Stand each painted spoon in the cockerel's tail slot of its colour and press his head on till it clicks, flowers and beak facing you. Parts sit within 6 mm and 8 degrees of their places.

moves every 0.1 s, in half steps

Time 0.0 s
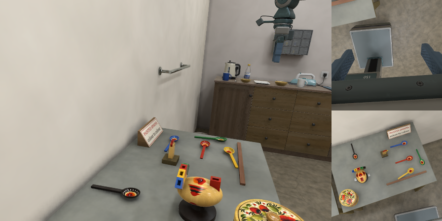C516 R616507486500600500539500592110e669419422

hold
B502500506
B508500520
B514501539
R494502499 B519501554
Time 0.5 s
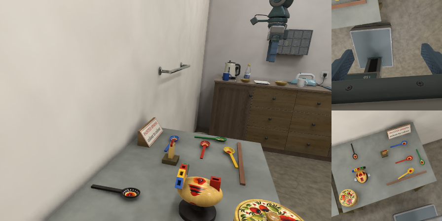C516 R606507481500600499532501595110e665419422

B522501560
B521501556
R500500500 B517501545
B511500528
hold
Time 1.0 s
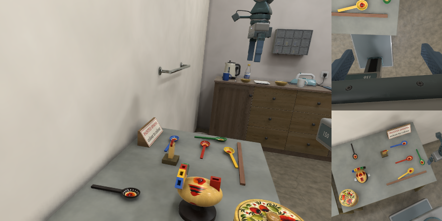C516 R586507468500600500516500599110e653419419

R504498502
R504498502
hold
hold
hold
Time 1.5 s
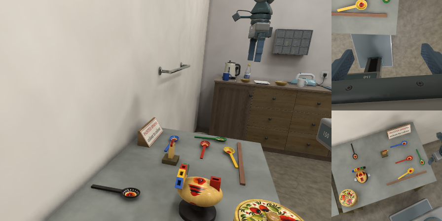C516 R587507469500600500516500599110e653419419

R490506492502496499460
R479512483504490499460
R463518472506482498460
R454522466509474499460
R448528463510468498464
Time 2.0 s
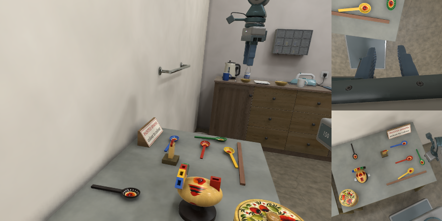C516 R578511462501600505500495600027e649419419

R447528462510464498500
R446528460513464498500
R447528459513464498500
R447528459512464496500
R447528462510464498500
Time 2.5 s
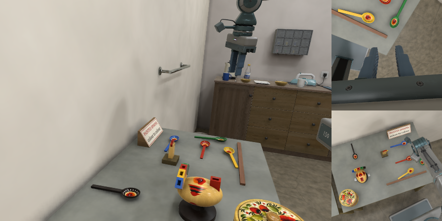C516 R563519451501599517466484593027e640422419

R447528462512462499500
R447528462513462498500
R446530460513464498500
R446530460512464499500
R447528459512464499500
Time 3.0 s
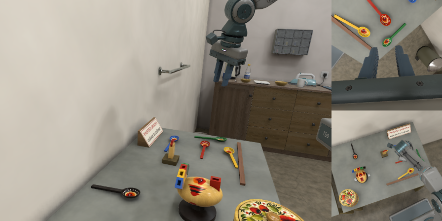C516 R549527441494596528437475573027e629426417

R447528459512464496500
R446530460512464496500
R447530462513464498500
R448528460512464499500
R446528460512464499500
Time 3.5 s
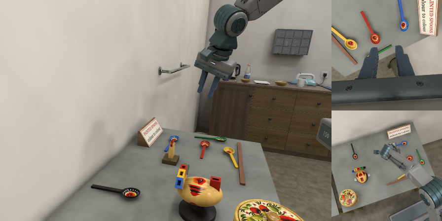C516 R534535430486593535415470544027e617432414

R447530462513464498500
R448530460512464496500
R447530459512464496500
R447530462512462499500
R446530460512462499500
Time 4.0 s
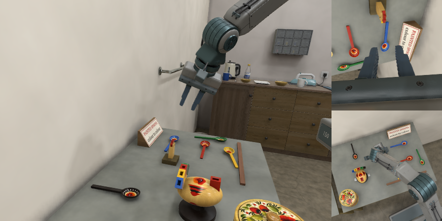C516 R519544419475589539405470509027e606440409

R447530462513464498500
R448530460513464498500
R448530460510464498500
R448530460510464498500
R447532462513464498500
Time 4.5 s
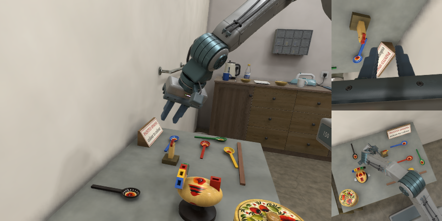C516 R505552408464585539407474473027e596450404

R446530460513464498500
R447530462512464499500
R448532460512462499500
R448532460512462499500
R448532460510464498500
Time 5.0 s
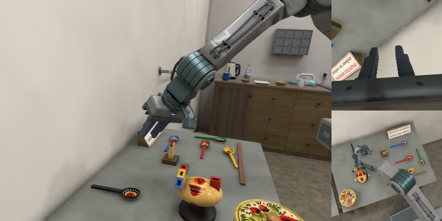C516 R490561397453581534422481440027e588462399

R448532460510464498500
R447532462513464498500
R448534460513464498500
R449536462512462499500
R451536464512462499500
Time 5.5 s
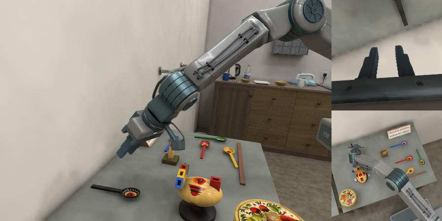C516 R476571386445579526447491416027e581477397

R454534466512464499500
R460532470510466498500
R471528479509470499500
R482522488507478500500
R493512493503488501500
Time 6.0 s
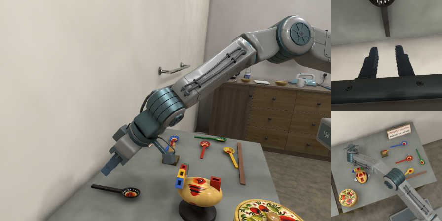C516 R468578380441579518471500404027e576491397

R496506498
R498502501500498500500
hold
hold
hold
R498518501
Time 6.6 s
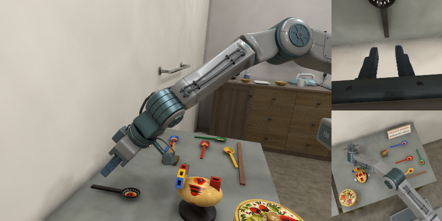C516 R468579380440579517472500404027e576492397

R494536502
R493546500500502500500
R494544499
R497538499
R498528501
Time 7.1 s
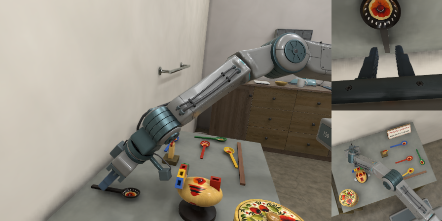C516 R466590380441579518472500404027e575502395

R501518502
R500508500
hold
R500500500
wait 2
R501500502500500500473
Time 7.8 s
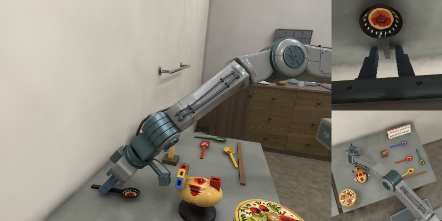C516 R466592380441578518472500404027e575504395

hold
hold
hold
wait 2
R500492500497502499500
R502482499496504501500
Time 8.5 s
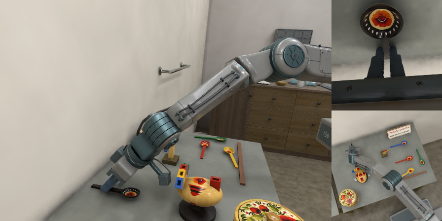C516 R466592380441579517471499404009e575503395

R504476499490510500500
R506474501483518497500
R508476502476524497500
R510476500473526497500
R513478501473526497500
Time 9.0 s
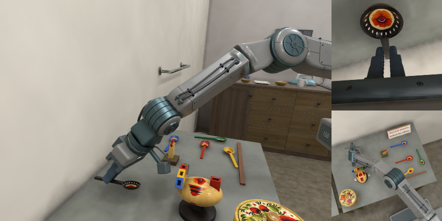C516 R468585380445582513455484412009e575497399

R514478503472528498500
R516478501472528498500
R517480503472526495500
R518482502472526495500
R518482502472528498500e506472530
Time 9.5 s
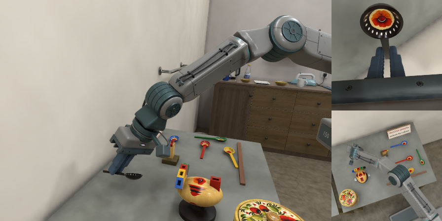C516 R473580381450586505434465434009e576489405

R518482502472528498500
R519482504473526497500
R520484501473526497500
R520484501472528498500
R521486502471528496500
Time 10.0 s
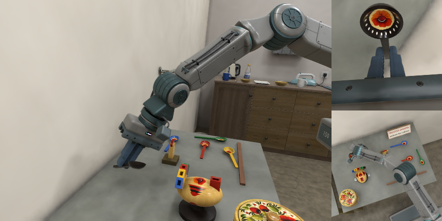C516 R478575381452587495419453464009e578482412

R522484504473526497500
R523486501473526497500
R521486502473526497500
R521486502472526498500
R522486504472528498500
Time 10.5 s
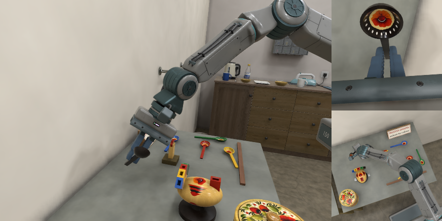C516 R484571382451586485413450498009e582474418

R523488501472528495500
R523488501472526495500
R522488504472526498500
R524488503472526498500
R524490503473528497500
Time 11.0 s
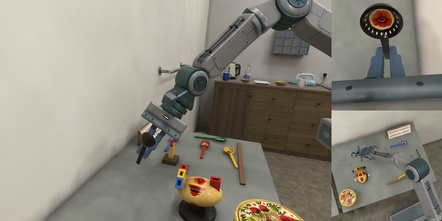C516 R490568383448582475416457534009e586467423

R521490502476526497500
R513494501484516499500
hold
hold
R510496500489510498500
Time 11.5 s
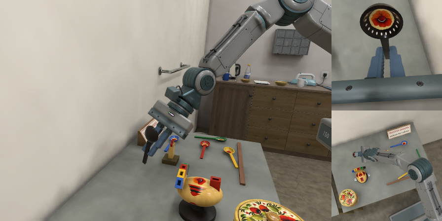C516 R493567383446580472421463549009e588464424

R521492502476522497500
R525490505472528498500
R524490503472528498500
R524490500472526498500
R524490503473526497500
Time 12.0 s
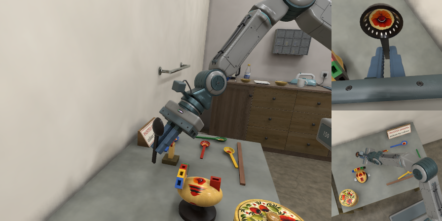C516 R499565383440573467435480573009e592460429

R524490503473526497500
R524492503472528498500
R524494503472528498500
R524492503473526497500
R526492502473526497500
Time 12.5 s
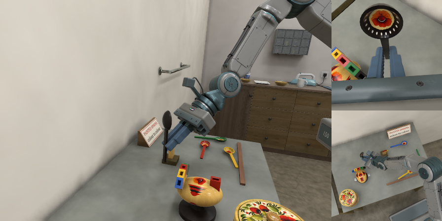C516 R505562384434566465456503590009e595457434

R524492503472526498500
R524494503472526498500
R524494503472528498500
R526494502473528497500
R524494500473526497500
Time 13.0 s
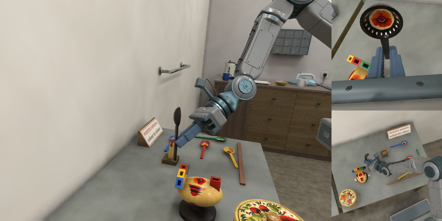C516 R512561385426559467481528594009e598457439

R524494503472526498500
R524496503472528498500
R526496502472528498500
R526496499473526497500
R526498502473526497500
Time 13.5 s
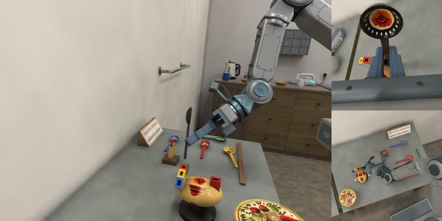C516 R519559385420553473506552585009e599459445

R522502500474526498500
R512506496477522499500
R502510496483516500500
R496508498492508498500
R496504498497504499500
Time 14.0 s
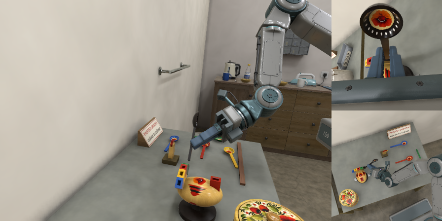C516 R522561385416550478521566572009e597464448

hold
hold
hold
R498502497
R497506495
R495508493
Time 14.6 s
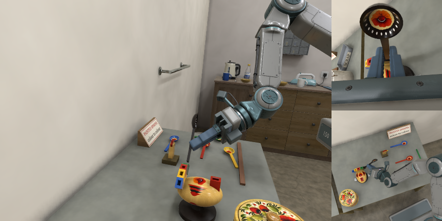C516 R521562384416550478521566572009e596464447

R497510492
R498512490
R498512490
R498514487499498498500
R499512488
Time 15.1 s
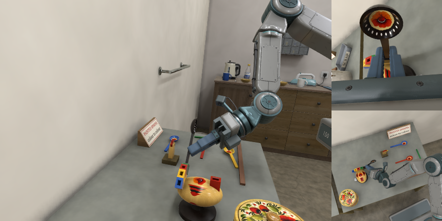C516 R520565381416550478521567572009e593468445

R499510491
R500508493
hold
hold
R502500499
hold
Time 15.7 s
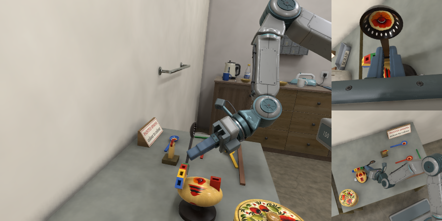C516 R520567380416550478521567571009e592469444

R502500499502500499510
hold
hold
hold
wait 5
R499498503
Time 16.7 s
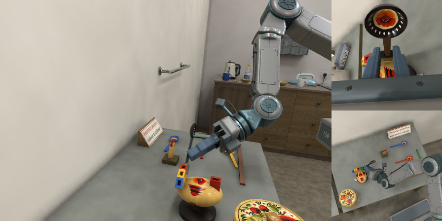C516 R520567380416551478521566572019e592469444

hold
R500500500
hold
R503500501
R515492504
R527484508497500499500
R541480513493502493500
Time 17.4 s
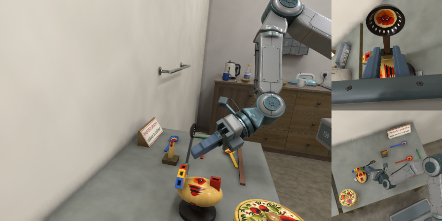C516 R523565381417551478521567571019e594467445

R550482519488506486509
R552484530482510481500
R549486539476514475500e555468547
R541488552475514474500e561470553
R532492560476514473500e562474552
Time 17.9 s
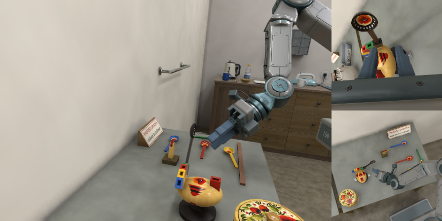C516 R536560390425561476541572556028e606458455

R520496564476514473500e561480550
R511502568475514474500e557488543
R499504569475514474500e547492536
R492506569475514474500e535496527
R485510566475514474500
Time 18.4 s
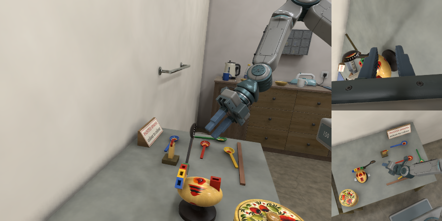C516 R538561408438572469565569531028e620454466

R481514564477512474500
R476514563477512474500
R473514563475514474500
R469516560475514474500
R467518557476514473500
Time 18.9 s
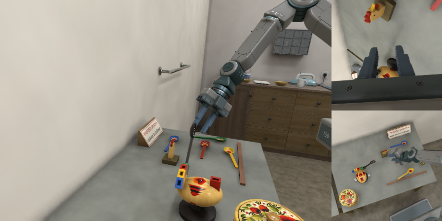C516 R531564426452577458583555507028e618455466

R464520554476514473500
R463522552475514474500
R460522552476514475500
R459524550477514474500
R458526548476514473500
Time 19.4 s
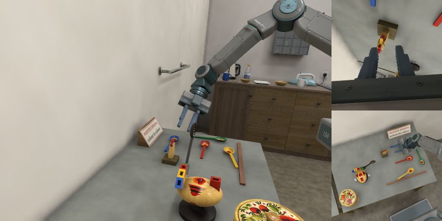C516 R521570440465577446594532485028e606466464

R457528547475514474500
R461530542476514475500
R466530536477514477500
R475526524481512479500
R484522516485508486500
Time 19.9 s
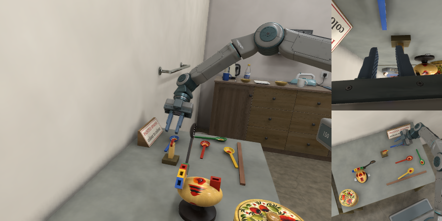C516 R511578450475571434595504469028e595489464

R492514506493504493500
R497508502498502497500
hold
hold
hold
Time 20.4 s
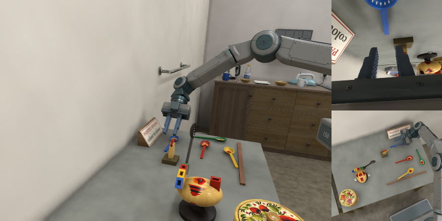C516 R510580451477569432595499467028e594494464

R500516500
R501534497498502501500
R501540497
R502538499
R500532500
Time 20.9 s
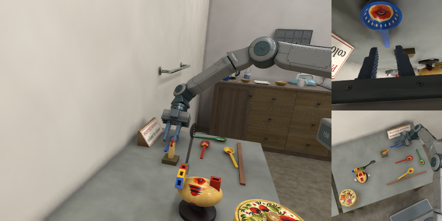C516 R510589451476568431594500467028e593499465

R500528500
R500516500
R500510500
R500504500
hold
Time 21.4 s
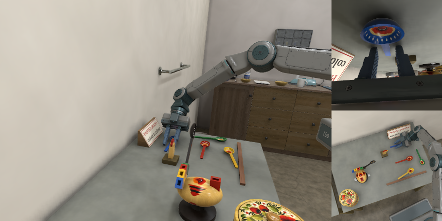C516 R510592451476568431594500467028e593503465

hold
hold
hold
R502500499
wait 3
R502500499500500500472
hold
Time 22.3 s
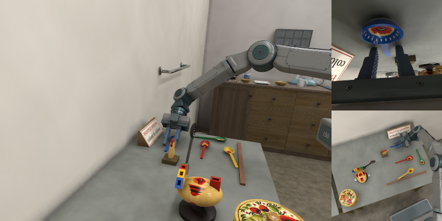C516 R510592451476569431594500467027e593502465

hold
hold
hold
hold
R500482500503498501500
R499464498504496499500
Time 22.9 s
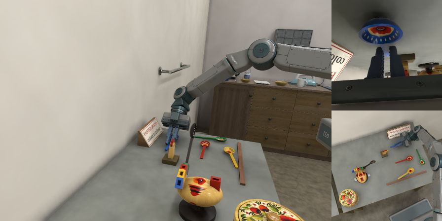C516 R510590451476569432595500467009e593501465

R501442497510490500500
R501426494518482502500
R502410492524476503500
R501400487526474502500
R501396484527474501500
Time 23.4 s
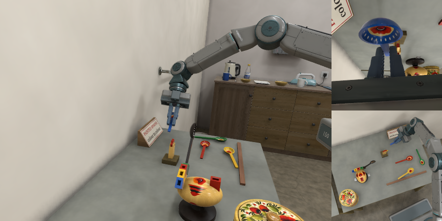C516 R511567449487581443599507486009e593482457

R502398479528474502500
R503400473528474502500
R502400472528474502500
R503402466527472501500
R503402462527472501500e512446448
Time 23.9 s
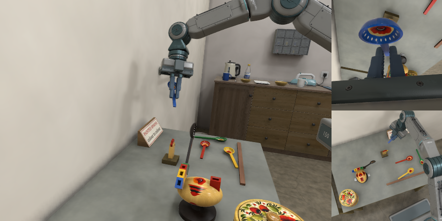C516 R511539441497593464599509514009e595462442

R503406454528474502500
R503408452528474502500
R505412443527474501500
R503418437527474501500
R503424430528472502500
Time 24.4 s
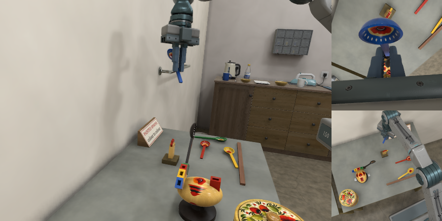C516 R512515426501599490592504539009e599449425

R504432422528472502500
R506444413528474502500
R505456409527474503500
R503474403527474503500
R504490397527474501500
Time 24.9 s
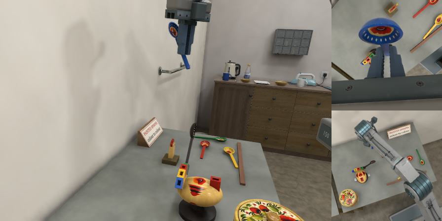C516 R514503401497599516579493561009e602443407

R504510397527474501500
R502526401528474502500
R504540407528474502500
R502550411527472503500
R500560415527472503500
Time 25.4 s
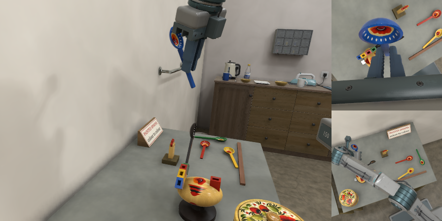C516 R514513375488591539562476575009e602447387

R500568422528474502500
R499576428528474502500e488542440
R499580432527474503500
R498584441527474503500
R497588443527472503500
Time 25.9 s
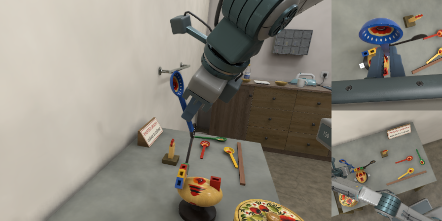C516 R514535357474578557544456579009e599459370

R494592449527472501500
R492590457528474502500
R490582468527474503500
R492568478526474502500
R492550491521478502500
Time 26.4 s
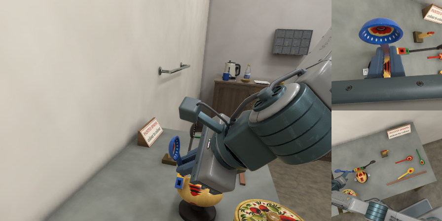C516 R512556347458561567525437574009e598476355

R490536500516484501500
R492518503508490502500
R496508505
hold
hold
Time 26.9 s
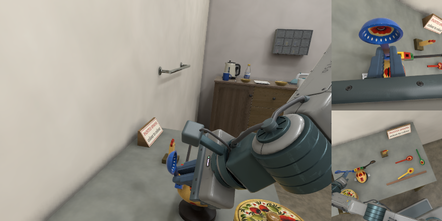C516 R510560348453557567522434572009e599479352

hold
R501504504502500499500
R503508508
R502510510
R502508510
R504510512
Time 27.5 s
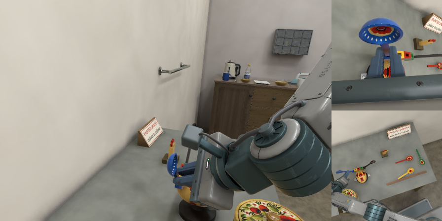C516 R511562350453557568521433571009e598480352

R505512511
R505512511
R502512510
R501510509
R502508506
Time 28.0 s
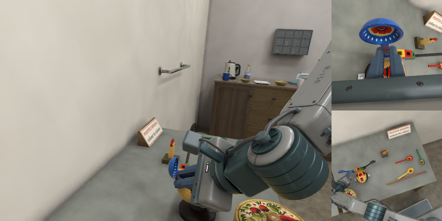C516 R512565352453557568521433571009e598480353

R502504503
hold
hold
R500500500500500500510
hold
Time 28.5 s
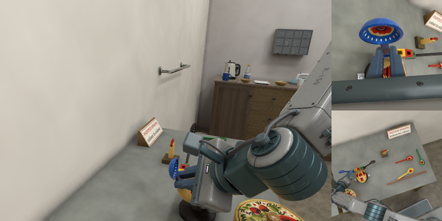C516 R512566353453557568521433571019e598480353

hold
hold
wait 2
R508490490
R518478480500502500500
R527466486493508500500
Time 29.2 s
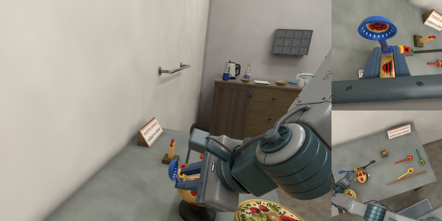C516 R514563350454557568522433571019e599478352

R532456500484514499509
R529444521479520498500
R528440537474524498500
R526442548473526497500e507428566
R525442553472528495500
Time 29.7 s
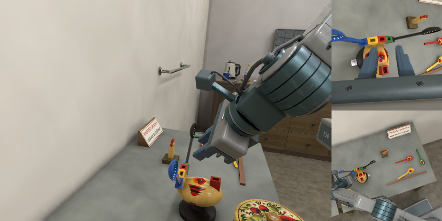C516 R522548358469572561536449578028e602461363

R521446556471528496500
R520450557472526498500
R520452561473526497500
R520454564472528495500
R518458565472528495500
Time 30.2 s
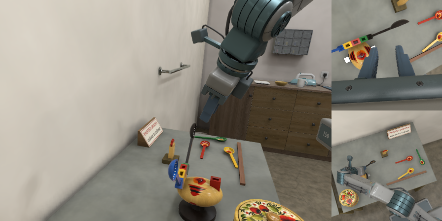C516 R528535375485588546555469577028e607445381

R518464568473526497500
R519468570472526498500
R518470572472526498500
R518476575473526497500
R518482575473526497500
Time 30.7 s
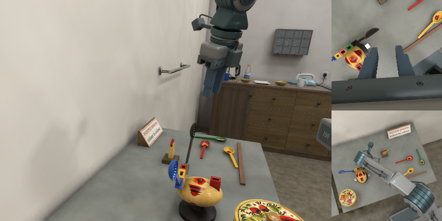C516 R533527394496597524573487567028e613436398

R518490575472528495500
R517496578471528496500
R516506576472526498500
R516512576473526497500
R517524573473526497500
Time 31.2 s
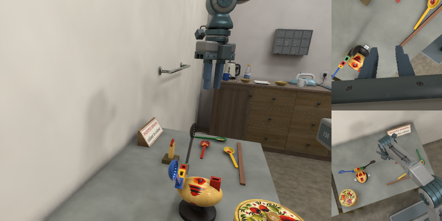C516 R537528415502600497588500548028e617433414

R515534570472526498500
R513542564472526498500
R512548560473526497500
R510558554473526497500e483528567
R509562548472526498500
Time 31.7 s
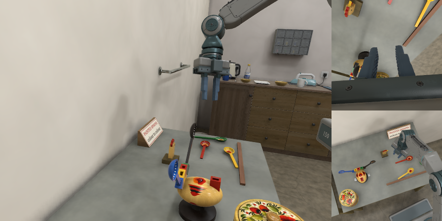C516 R540541431500596471597507524028e614437430

R508568540472526498500
R506570533473526497500
R505574525473526497500
R504576524472526498500
R504578519472526498500
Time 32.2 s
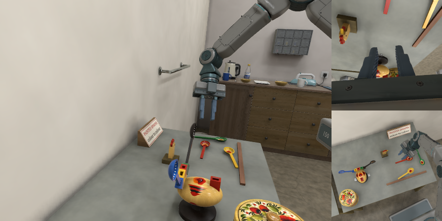C516 R542561439493585448600507498028e608450448

R502576513472528498500
R503570508473528497500
R502560506474526498500
R499546503477520499500
R500534500483516500500
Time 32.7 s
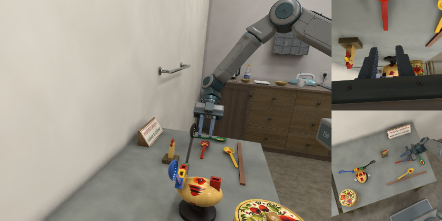C516 R542578441481571432597501474028e606466464

R499520498492508498500
R502510499497504499500
R500502500
R501500502500500500500
hold
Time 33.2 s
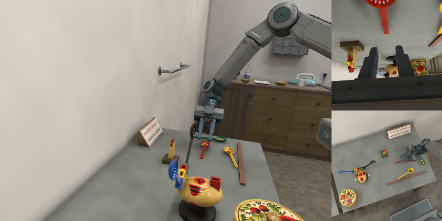C516 R542580441479569431596500471028e606470466

hold
R502516499
R502534499
R499542498
R498538501
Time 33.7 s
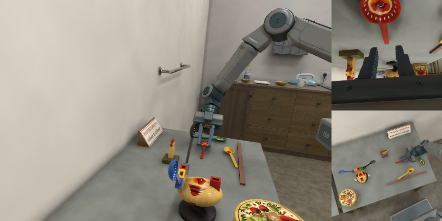C516 R542587441479569431596500471028e605474467

R500534500
R500526500499500498500
R500516500
R500508500
R500504500
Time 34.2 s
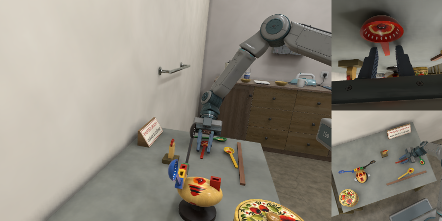C516 R542592441480569430596499472028e603479469

R500502500
hold
hold
R500498500500500500472
hold
R500500500
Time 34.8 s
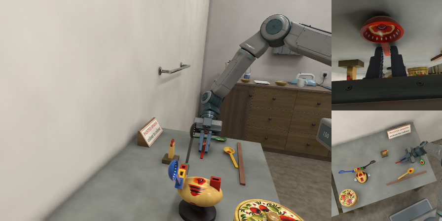C516 R542592441480569430596499472009e603479469

hold
hold
hold
R502486499501498502500
R502472496505496504500
R506454488512492506500
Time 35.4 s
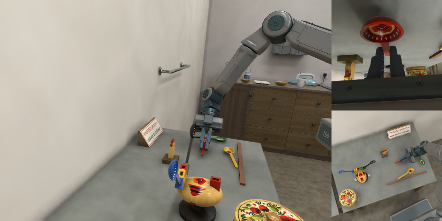C516 R542588440480570432596502473009e604476468

R511444478516486509500
R516442470522480511500
R517446464526478513500
R516448457526476513500
R517452454526476513500
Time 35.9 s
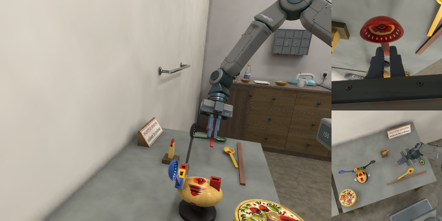C516 R547573431483582445598517495009e608456456

R515454451525478515500
R512456448525478515500
R511460446526476513500
R509462443526476513500
R506464442526478513500
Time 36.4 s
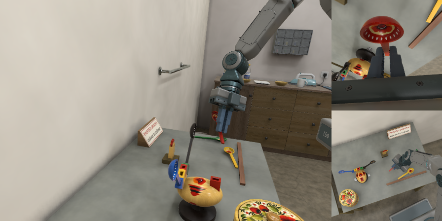C516 R550562416481591463593529521009e615440439

R503466442526478513500
R500468440526478513500
R494470439526478513500
R491472438526478513500
R487476436526478513500
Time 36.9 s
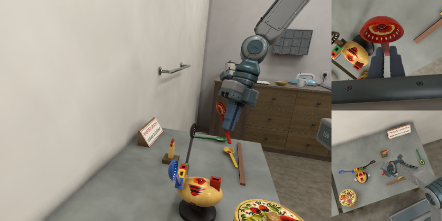C516 R548553399475595481582531548009e620431418

R481478438526478516500
R477480438527478515500
R473484441526478513500
R468486440526476513500
R461488444526476513500
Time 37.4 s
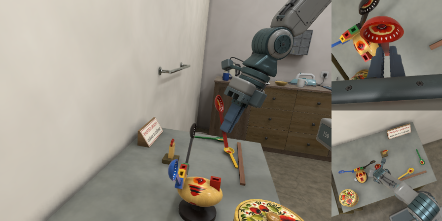C516 R541549383464593498565526571009e622430395

R458492446527478515500
R455496449526478516500
R451498451526478516500
R446502457527478515500
R442506462527476515500
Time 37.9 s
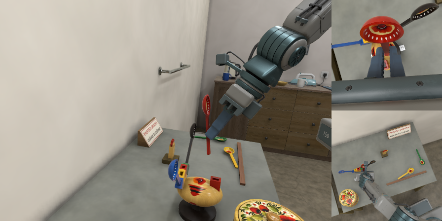C516 R527548370450586512545514588009e622437373

R443512471525476515500
R449516479525478515500
R460516488521482512500
R474514494516486509500
R486508500509492506500
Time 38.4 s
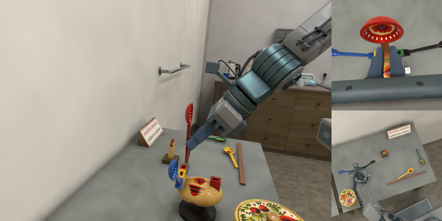C516 R517552366439577518528500596009e619448357

R492504503
hold
hold
hold
hold
R501508502
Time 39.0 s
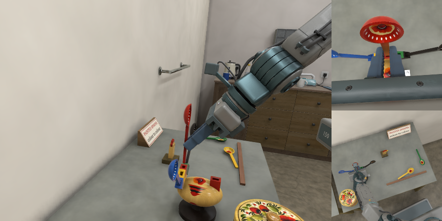C516 R516552366438577518528500596009e619450356

R501516502
R501516502
R500514500
R500514500
R500516500
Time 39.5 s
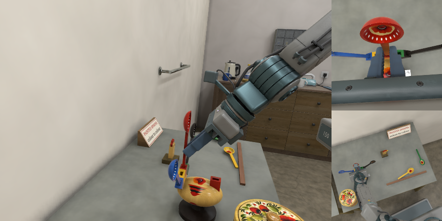C516 R516557366438576518528499596009e618452354

R500518500
R501516502
R500512500
R500510500
hold
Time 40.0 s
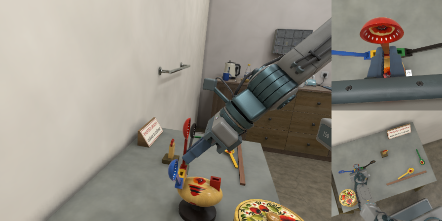C516 R516560366438576518528500596009e617455352

hold
R500502500500500500510
hold
hold
hold
hold
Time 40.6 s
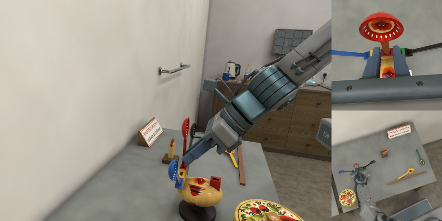C516 R516560366438576518528500596019e617455351

hold
R510486498
R524474496500502500500
R534470496494508502500
R540474502488516504509
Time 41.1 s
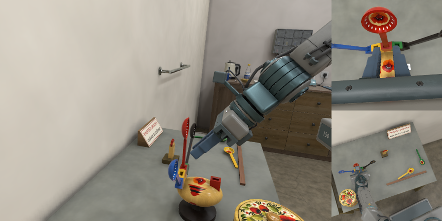C516 R521555366438576519532503595021e622452351

R544478514483526504500
R543480526482530505500
R538488537480532506500
R532494543479532505500
R527496547479532505500
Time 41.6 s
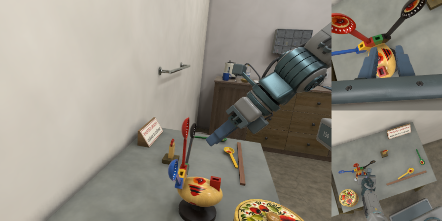C516 R532552374440577522556522580028e630446352

R524498552479532505500
R524502552480532506500
R519504552478532508500
R516504552477532506500
R515506553479532505500
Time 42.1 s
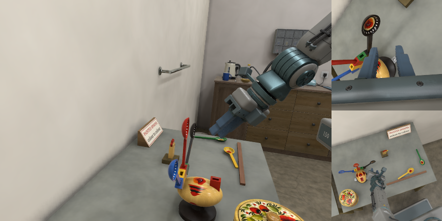C516 R537552388442578524575539553028e629442357

R516508555479532505500
R514508551480530506500
R513508554480530506500
R513508554479532505500
R512510552477532506500
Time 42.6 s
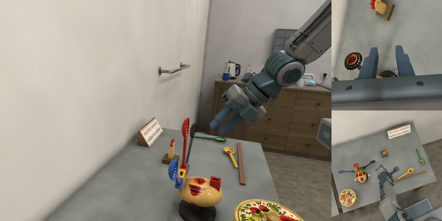C516 R541555403445580525584551520028e624439367

R510510554478532508500
R510510554479532505500e478492542
R510510554479532505500e479492546
R509512552480530506500
R509512555480532506500
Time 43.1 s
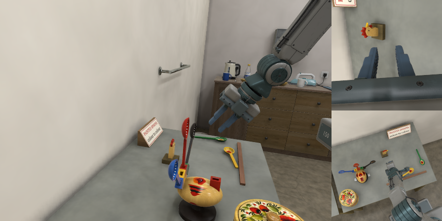C516 R543558418448582525581557484028e618436380

R508512553477532506500
R508512553477532506500
R509514555479532505500
R509514552479530505500
R506514551478530508500
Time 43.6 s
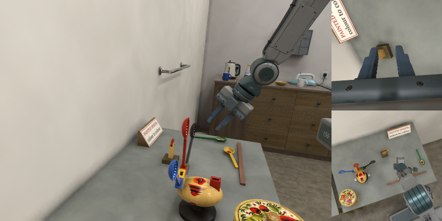C516 R546562432451584523568554450028e613435398

R506514554478532508500
R506514551479532505500
R506514551479530505500
R506516554479530505500
R506516554477532506500
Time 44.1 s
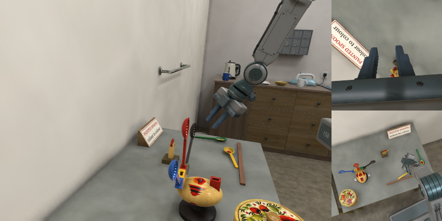C516 R547566447453586521545544422028e611436417

R505516553478532508500
R505516553480532506500
R504518551479532505500
R504518551477532506500
R505518553478530508500
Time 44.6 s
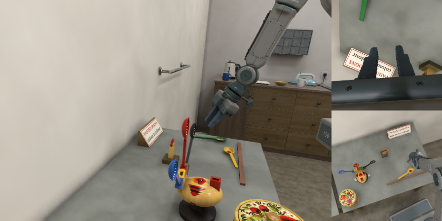C516 R548571461454587518516528405028e613440436

R505520553480530506500
R503520549480532506500
R504522548477532506500
R504524548477532506500
R502524545480530506500
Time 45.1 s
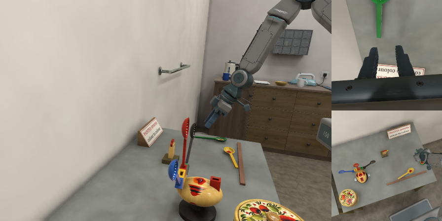C516 R549577475453587514486508401028e617447455

R500522532485524506500
R502520520488518504500
R501512509492510503500
R499506503
R500502500500502500500
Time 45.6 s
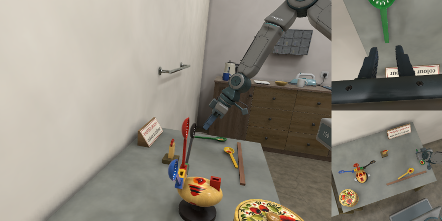C516 R550581478453587512474500403028e619452463

hold
hold
hold
R500516500
R500534500e484524509
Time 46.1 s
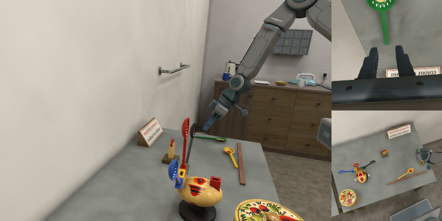C516 R550583478453587513474500404028e618453463

R498540501
R499538498
R500532500
R500526500
R500516500500498500500
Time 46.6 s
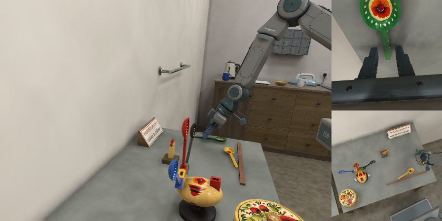C516 R549592478453587513474500403028e614460466

R502510499
hold
R500500500
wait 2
R500500500500500500472
hold
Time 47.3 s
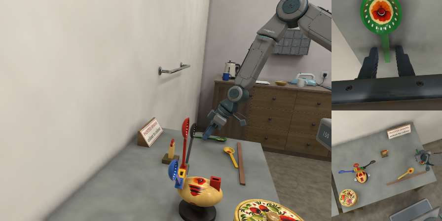C516 R550593478453587512475500403018e614461467

hold
hold
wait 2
R499486498502500499500
R501470494504496499500
R501456484512488499500
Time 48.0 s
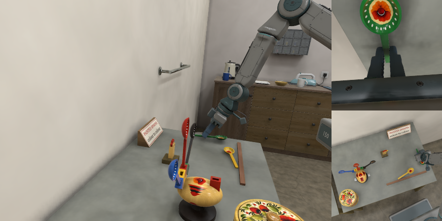C516 R549590478453587513476502403009e614459465

R505450475518482497500
R503448466522478497500
R504450461525474497500
R505452458526472499500
R504454456528472498500
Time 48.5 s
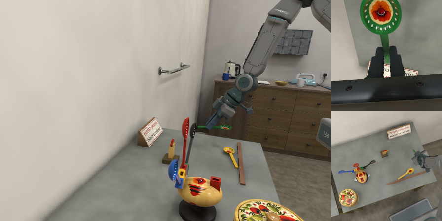C516 R551576469451584520497522403009e614446448

R503456452528472498500
R502460450528472498500e496466417
R502462450526472499500e499470421
R501462448525472497500
R502464447527472496500
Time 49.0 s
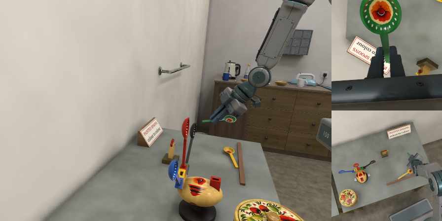C516 R551565455445579527523546414009e614436427

R502464447528472498500
R501466446528472498500
R500468444528474498500
R497470443526474499500
R497470443526472499500
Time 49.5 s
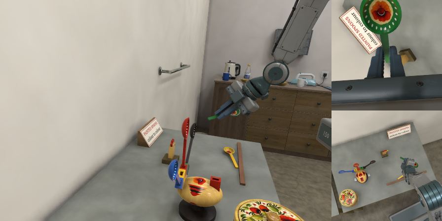C516 R551556440439573532544564437009e618431409

R497470443527472496500
R496472442527472496500
R495474440526472499500
R496476442526472499500
R493478441528472498500
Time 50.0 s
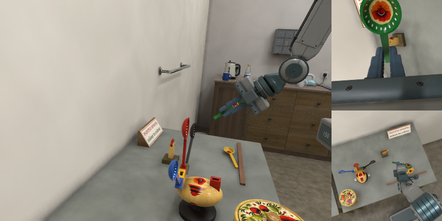C516 R550548424432566532558575469009e624428396

R490478439528472498500
R488480440526472499500e519500458
R488482440526472499500e518500459
R487484439528472498500
R484488438528472498500
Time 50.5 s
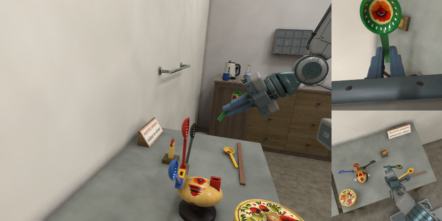C516 R547543407425559529563577506009e629428386

R481492440525472497500
R478494440525472497500
R473496441526472499500
R472502442526472499500
R467508445526472499500
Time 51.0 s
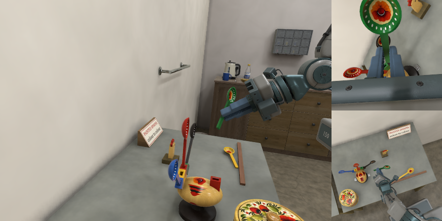C516 R541542391419554522558570541009e629431377

R463514450528472498500
R458518456528472498500
R455524460525472497500
R454528469525472497500
R454532476526472499500
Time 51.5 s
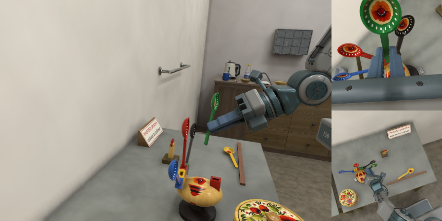C516 R529547379416552514545555571009e622440368

R454534483526472499500
R458534488525472497500
R468526493522476497500e472530488
R478518496516482499500
R489510498
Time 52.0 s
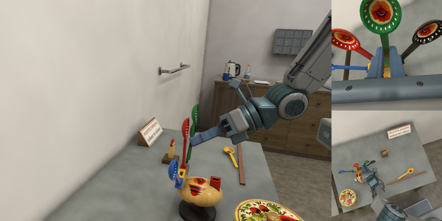C516 R519555376414551505527537589009e613449364

R494506502503498501500
hold
hold
R500500500
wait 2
R499502498
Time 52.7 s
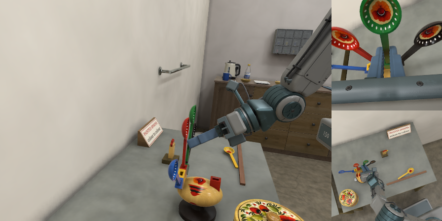C516 R518556376414551505526536590009e612450364

R497504499
R498508497
R498510497
R498512494
R498514494
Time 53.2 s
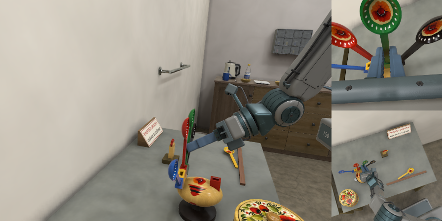C516 R517559375414551505526536590009e611452363

R498516494
R499516496
R499512496
R499508496
hold
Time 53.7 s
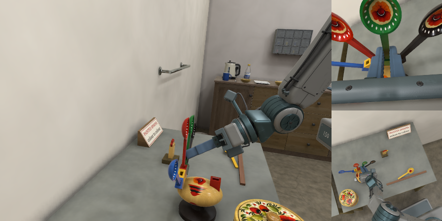C516 R517562374414551505526536590009e609455361

R500502500
hold
hold
R500500500500500500510
hold
hold
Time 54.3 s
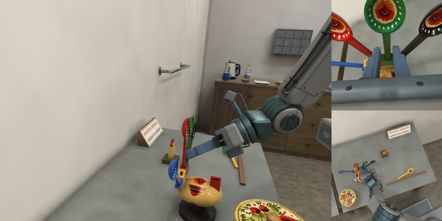C516 R517562374414551505526536590019e609455361

hold
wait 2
R514492500
R530484501499500498500
R542484508493502493500
R545490515488508486497
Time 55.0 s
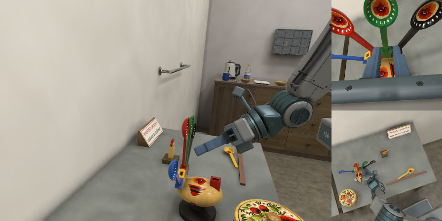C516 R524559375416554504529538588019e612450363

R544496528482512481500
R543502534478512479500
R539504539476514475500
R537506540477514474500
R536508541477514474500
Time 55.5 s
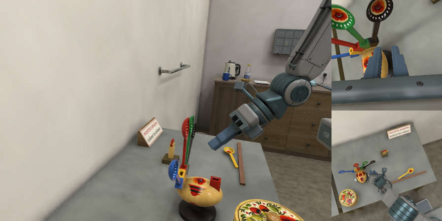C516 R535560384430571502548546575016e614440379

R534508542476514475500
R532508543476514475500
R532510543476512475500
R532512543476514475500
R531512544476514475500
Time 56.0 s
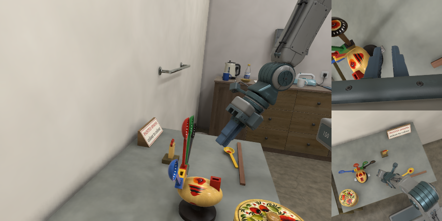C516 R544563396447585492568547556016e614434403

R531512544476514475500
R529512546476514475500
R529514546476514475500
R529514546476514475500
R529514546475514474500
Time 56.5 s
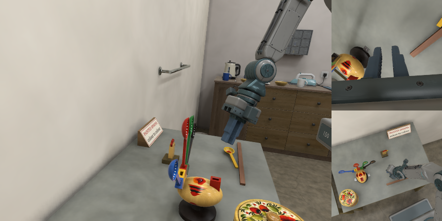C516 R552567408466592478585540535016e615438435

R529514546476514475500
R529514546476514475500
R528516544476514475500
R528518544476514475500
R528518544476514475500
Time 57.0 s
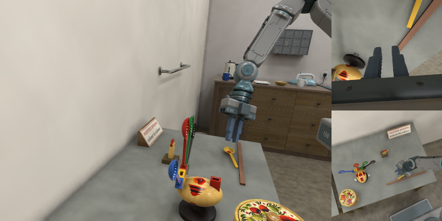C516 R560571420484590460596524516016e621448461

R525520543476514475500
R524522542476514475500
R525524539477514477500
R522526536477512477500
R517526527481510479500
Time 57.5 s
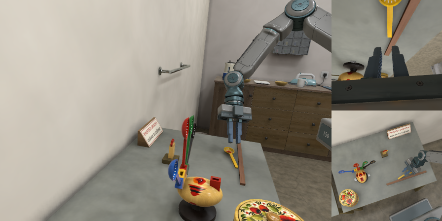C516 R567577431497581442600504500016e625462476

R509522516485508486500
R505514507493506493500
R502508503498502497500
hold
hold
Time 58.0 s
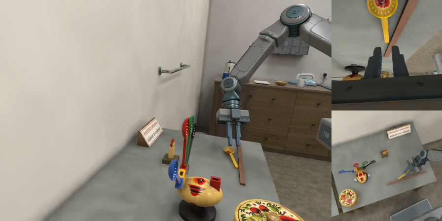C516 R567580432499578438600499497016e625468480

hold
R501516497e498516508
R501534497500502500500
R500540500
R500538500
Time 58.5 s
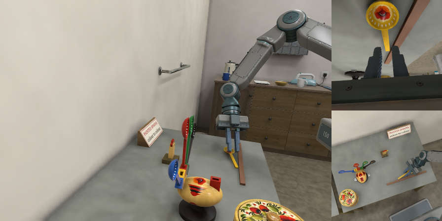C516 R568587432499578438600499496016e623472482

R501534497
R501526497
R500516500
R501508502
R500504500
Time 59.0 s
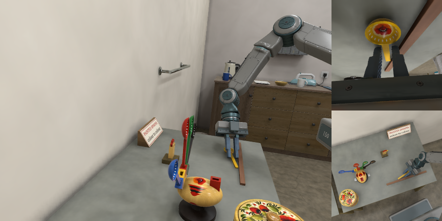C516 R568592432499578438600499496016e621477483

hold
hold
hold
R500500500500500500484
hold
hold
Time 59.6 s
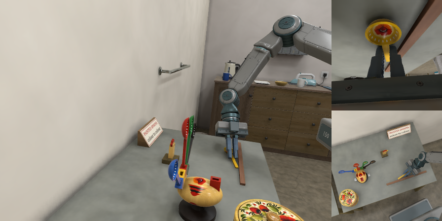C516 R568592432499578438600499496009e621477483

hold
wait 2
R499484498501500502500
R498466497504498502500
R496448491511490505500
R494436480517484507500
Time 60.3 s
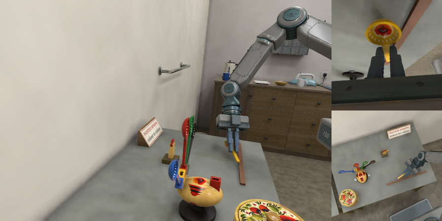C516 R567584430499582442600502501009e622470479

R491428472524480510500
R488426465527476511500e496412425
R483426458528476512500
R481428455528476512500
R480432450528476512500
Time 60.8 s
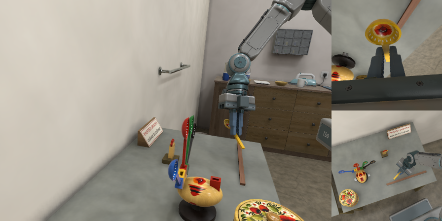C516 R563564420499594465597510524009e621446458

R478436447525476512500
R476438444525476512500
R475440442528476512500
R475444439528476512500
R474448438528476512500e506472425
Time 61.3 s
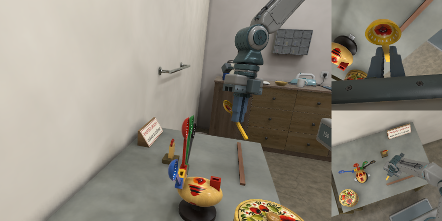C516 R556548404493599489587511548009e623432433

R470452436528476512500
R468456432526476513500
R467460431526476513500
R467464431528476512500
R464470427528476512500
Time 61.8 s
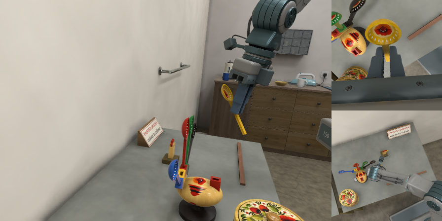C516 R547536385481597512572505569009e622429415

R460476425529476514500
R459482426527476515500
R457490427526476513500e462526448
R453498428528476512500e456534447
R449508430528476512500
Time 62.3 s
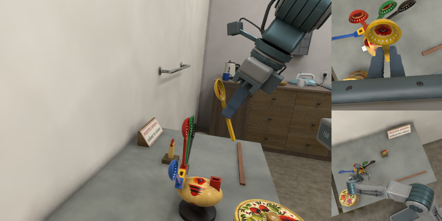C516 R535533365465588531555492583009e613435399

R446520435526476513500
R444530444526476513500
R440542459527476515500
R439550474529476514500
R445550491528474512500
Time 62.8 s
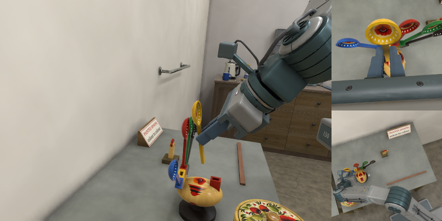C516 R519544353447573543538475589009e602450382

R455546505525476512500
R466534514521480510500
R477524513516484509500
R487514509509492506500
R493508505504498502500
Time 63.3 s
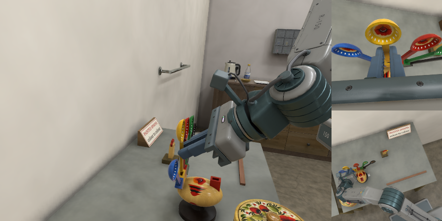C516 R512551355435562545527464589009e598457376

R498504504
hold
hold
hold
R501504502
R503508505500498500500
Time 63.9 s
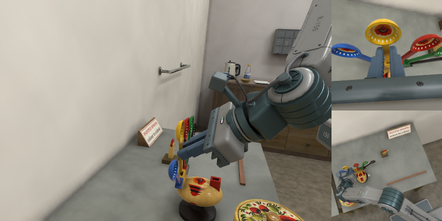C516 R512551356436562545527463589009e598457376

R503512505
R503512505e493504507
R503514505
R502514506
R502516506
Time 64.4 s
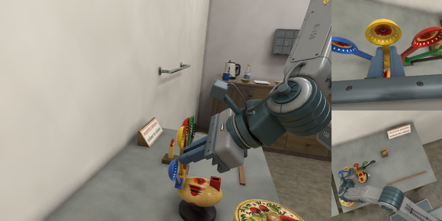C516 R513555357435562545526463589009e596459377

R502516506
R502512506
R501508504
R501504502
hold
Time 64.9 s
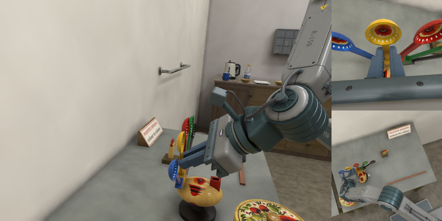C516 R513558358435562545526463589009e595460377

hold
R500500500499500498510
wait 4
R501500502
hold
hold
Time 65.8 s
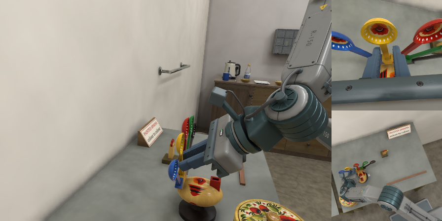C516 R513558358435562544526464589019e595459377

hold
R510490493
R524478486
R541472486501492494500
R558470492502484489521
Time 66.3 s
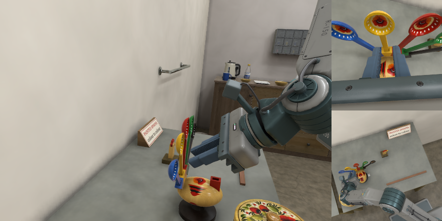C516 R519553356435564542521462590019e599455377

R574462505502476482500
R586458516502472479500
R588456532501470477500
R582458545503470476500
R570462563503470476500
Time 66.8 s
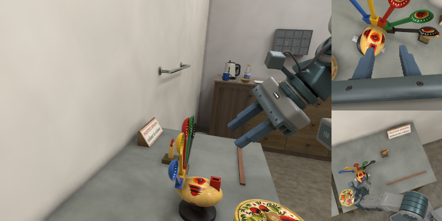C516 R542542363440575527489459591040e616435390

R555468579503470476500
R528478593503470476500
R502488601502470474500
R479500600502470474500
R461510595501470477500e480512577
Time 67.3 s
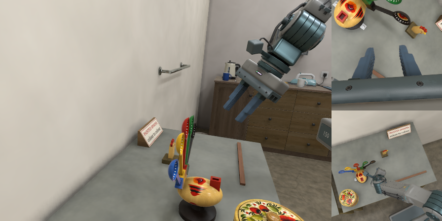C516 R544539389453587513455464582040e629426408

R449520589502468479500e458528590
R443528586504468478500
R438532579504468478500
R436538573503468476500
R436546569503468476500
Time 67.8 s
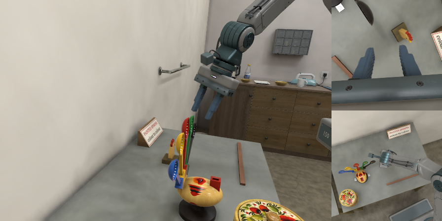C516 R528547410472596503427476564040e614438433

R436552562502468479500
R438560555502468479500
R441564548504468478500
R454566539504470478500
R468562524504470481500
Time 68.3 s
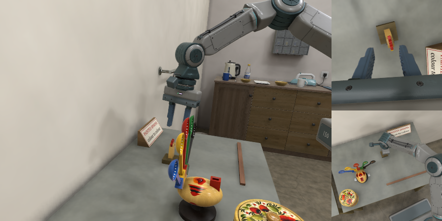C516 R513564423493600499408494539040e595465446

R484548511503474483500
R492534506502482489500
R497520502501490494500
R499510503501496497500
R500504500
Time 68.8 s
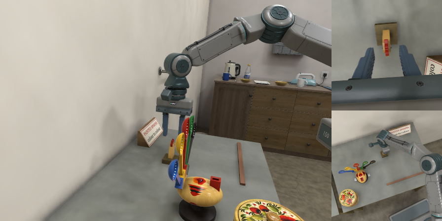C516 R512571425501600500404501528040e589476445

hold
hold
hold
R500518500
R500538500e492522503
R500548500e490528502
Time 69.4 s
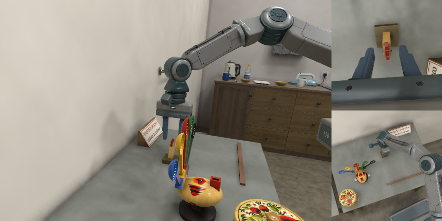C516 R512576424501600500404501528040e588479445

R500546500e490528502
R502540499e491524501
R500530500e494516499
R500518500e497510499
R500510500e498506501
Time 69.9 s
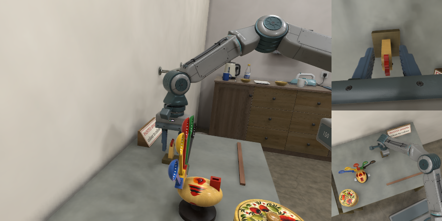C516 R512585424501600500404501528040e586484445

Re500502500
hold
hold
hold
R501500502501500502460
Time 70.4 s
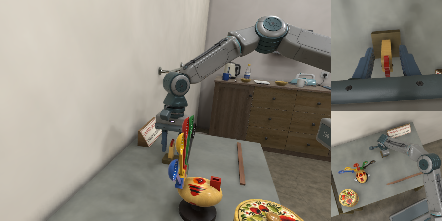C516 R512586424501600500404501528040e586485445

hold
hold
hold
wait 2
R499492498
R499482498
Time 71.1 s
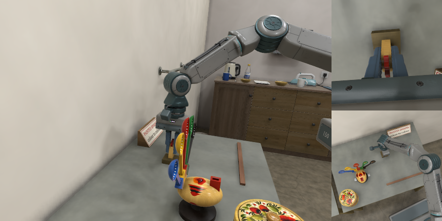C516 R512585424500600500404500528014e586484445

R500474500
R503468501499502498500
R503454501499508498500
R503434498500516500500
R507414493500526500500e521448495
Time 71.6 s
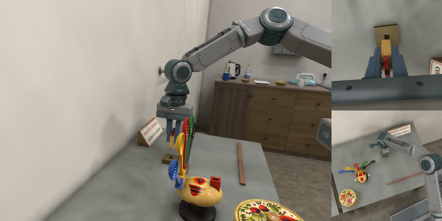C516 R512574424500600500406500534014e588477445

R511400488500534500500e526440492
R519398482500536500500e531432486
R527400476500536500500e535430483
R536406468499538498500
R540412460499538498500
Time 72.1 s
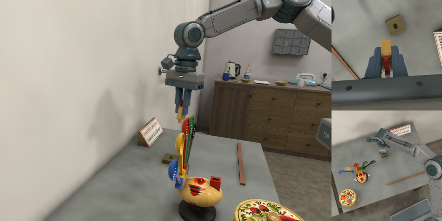C516 R518547418500600500423500563014e598458441

R548422450502536499500
R553432439502536499500
R557446431500538500500
R559460423499538498500
R556480415499536498500
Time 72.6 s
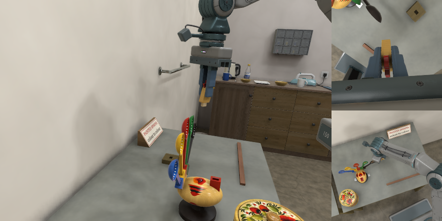C516 R533530401500600501450500586014e610441431

R552498410500536500500e520472459
R544518409500538500500
R534532408500538500500
R516550411498538501500
R502562416498536501500
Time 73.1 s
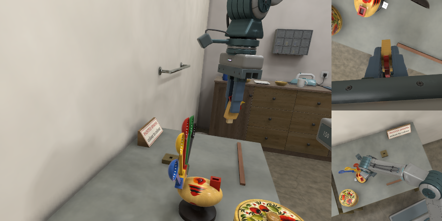C516 R543536377500600501483499598014e610438418

R487572429500536500500
R475578439500538500500
R469572456498538501500
R469560473498536501500
R474544487498530501500
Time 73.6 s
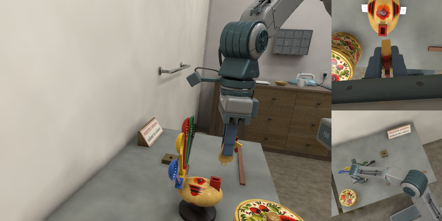C516 R537555362501600501517499598014e597449405

R481532494500522500500
R490518500501512502500
R496510501
hold
hold
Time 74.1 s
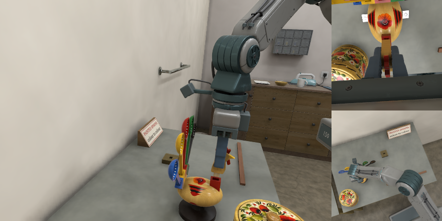C516 R534560361500600501528499596014e594453403

hold
hold
R501502502497502499500
R501506502
R500510500e493508507
R500514500
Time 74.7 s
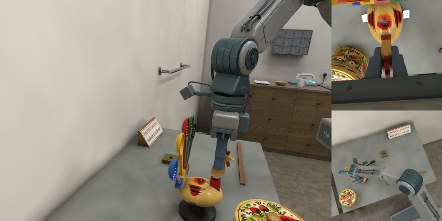C516 R534562361500600500529500596014e594454404

R500514500
R501514502
R501516502
R500518500
R500516500
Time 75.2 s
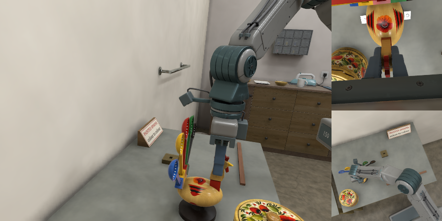C516 R534565361500600500528500596014e592456404

R501520502
hold
hold
R501512502
R501504502
R501498502
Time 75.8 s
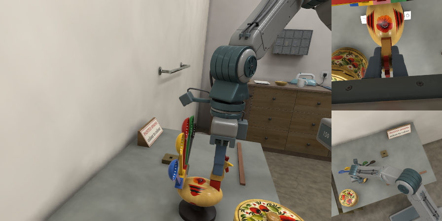C516 R534565361500600500529500596014e592455404

R501496502
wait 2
R501496502500500500540
R501496502500500500540
R501496502500500500540
R500498500500500500517
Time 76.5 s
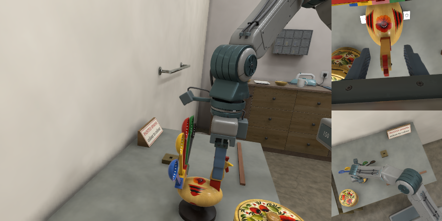C516 R534564362500600500529500596054e592455404

hold
hold
hold
hold
R502492499
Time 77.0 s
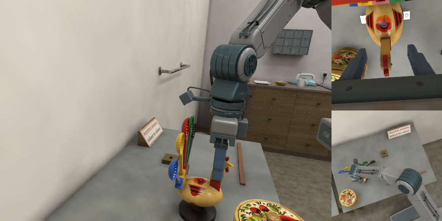C516 R534564362500600500529500596066e592455404

R502476499
R506458498
R510442498
R517434496
R525434495
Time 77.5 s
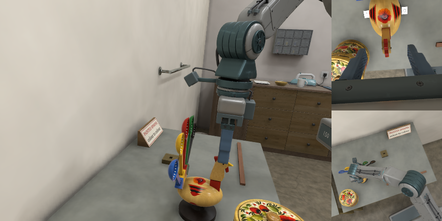C516 R536552361500600500529500596066e598448404

R530438491
R535444491
R531456493
R524470493e521482505
R514484495
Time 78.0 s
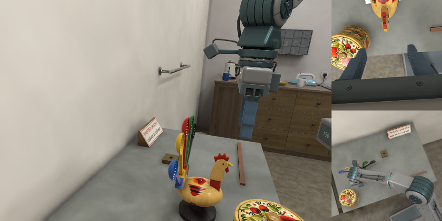C516 R544539358500600500529500596066e607439405

hold
hold
hold
hold
hold
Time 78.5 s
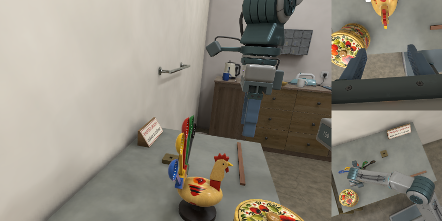C516 R545538358500600500529500596066e608439405

hold
hold
hold
hold
hold
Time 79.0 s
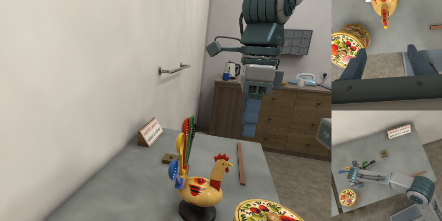C516 R545538358500600500529500596066e608439405

done
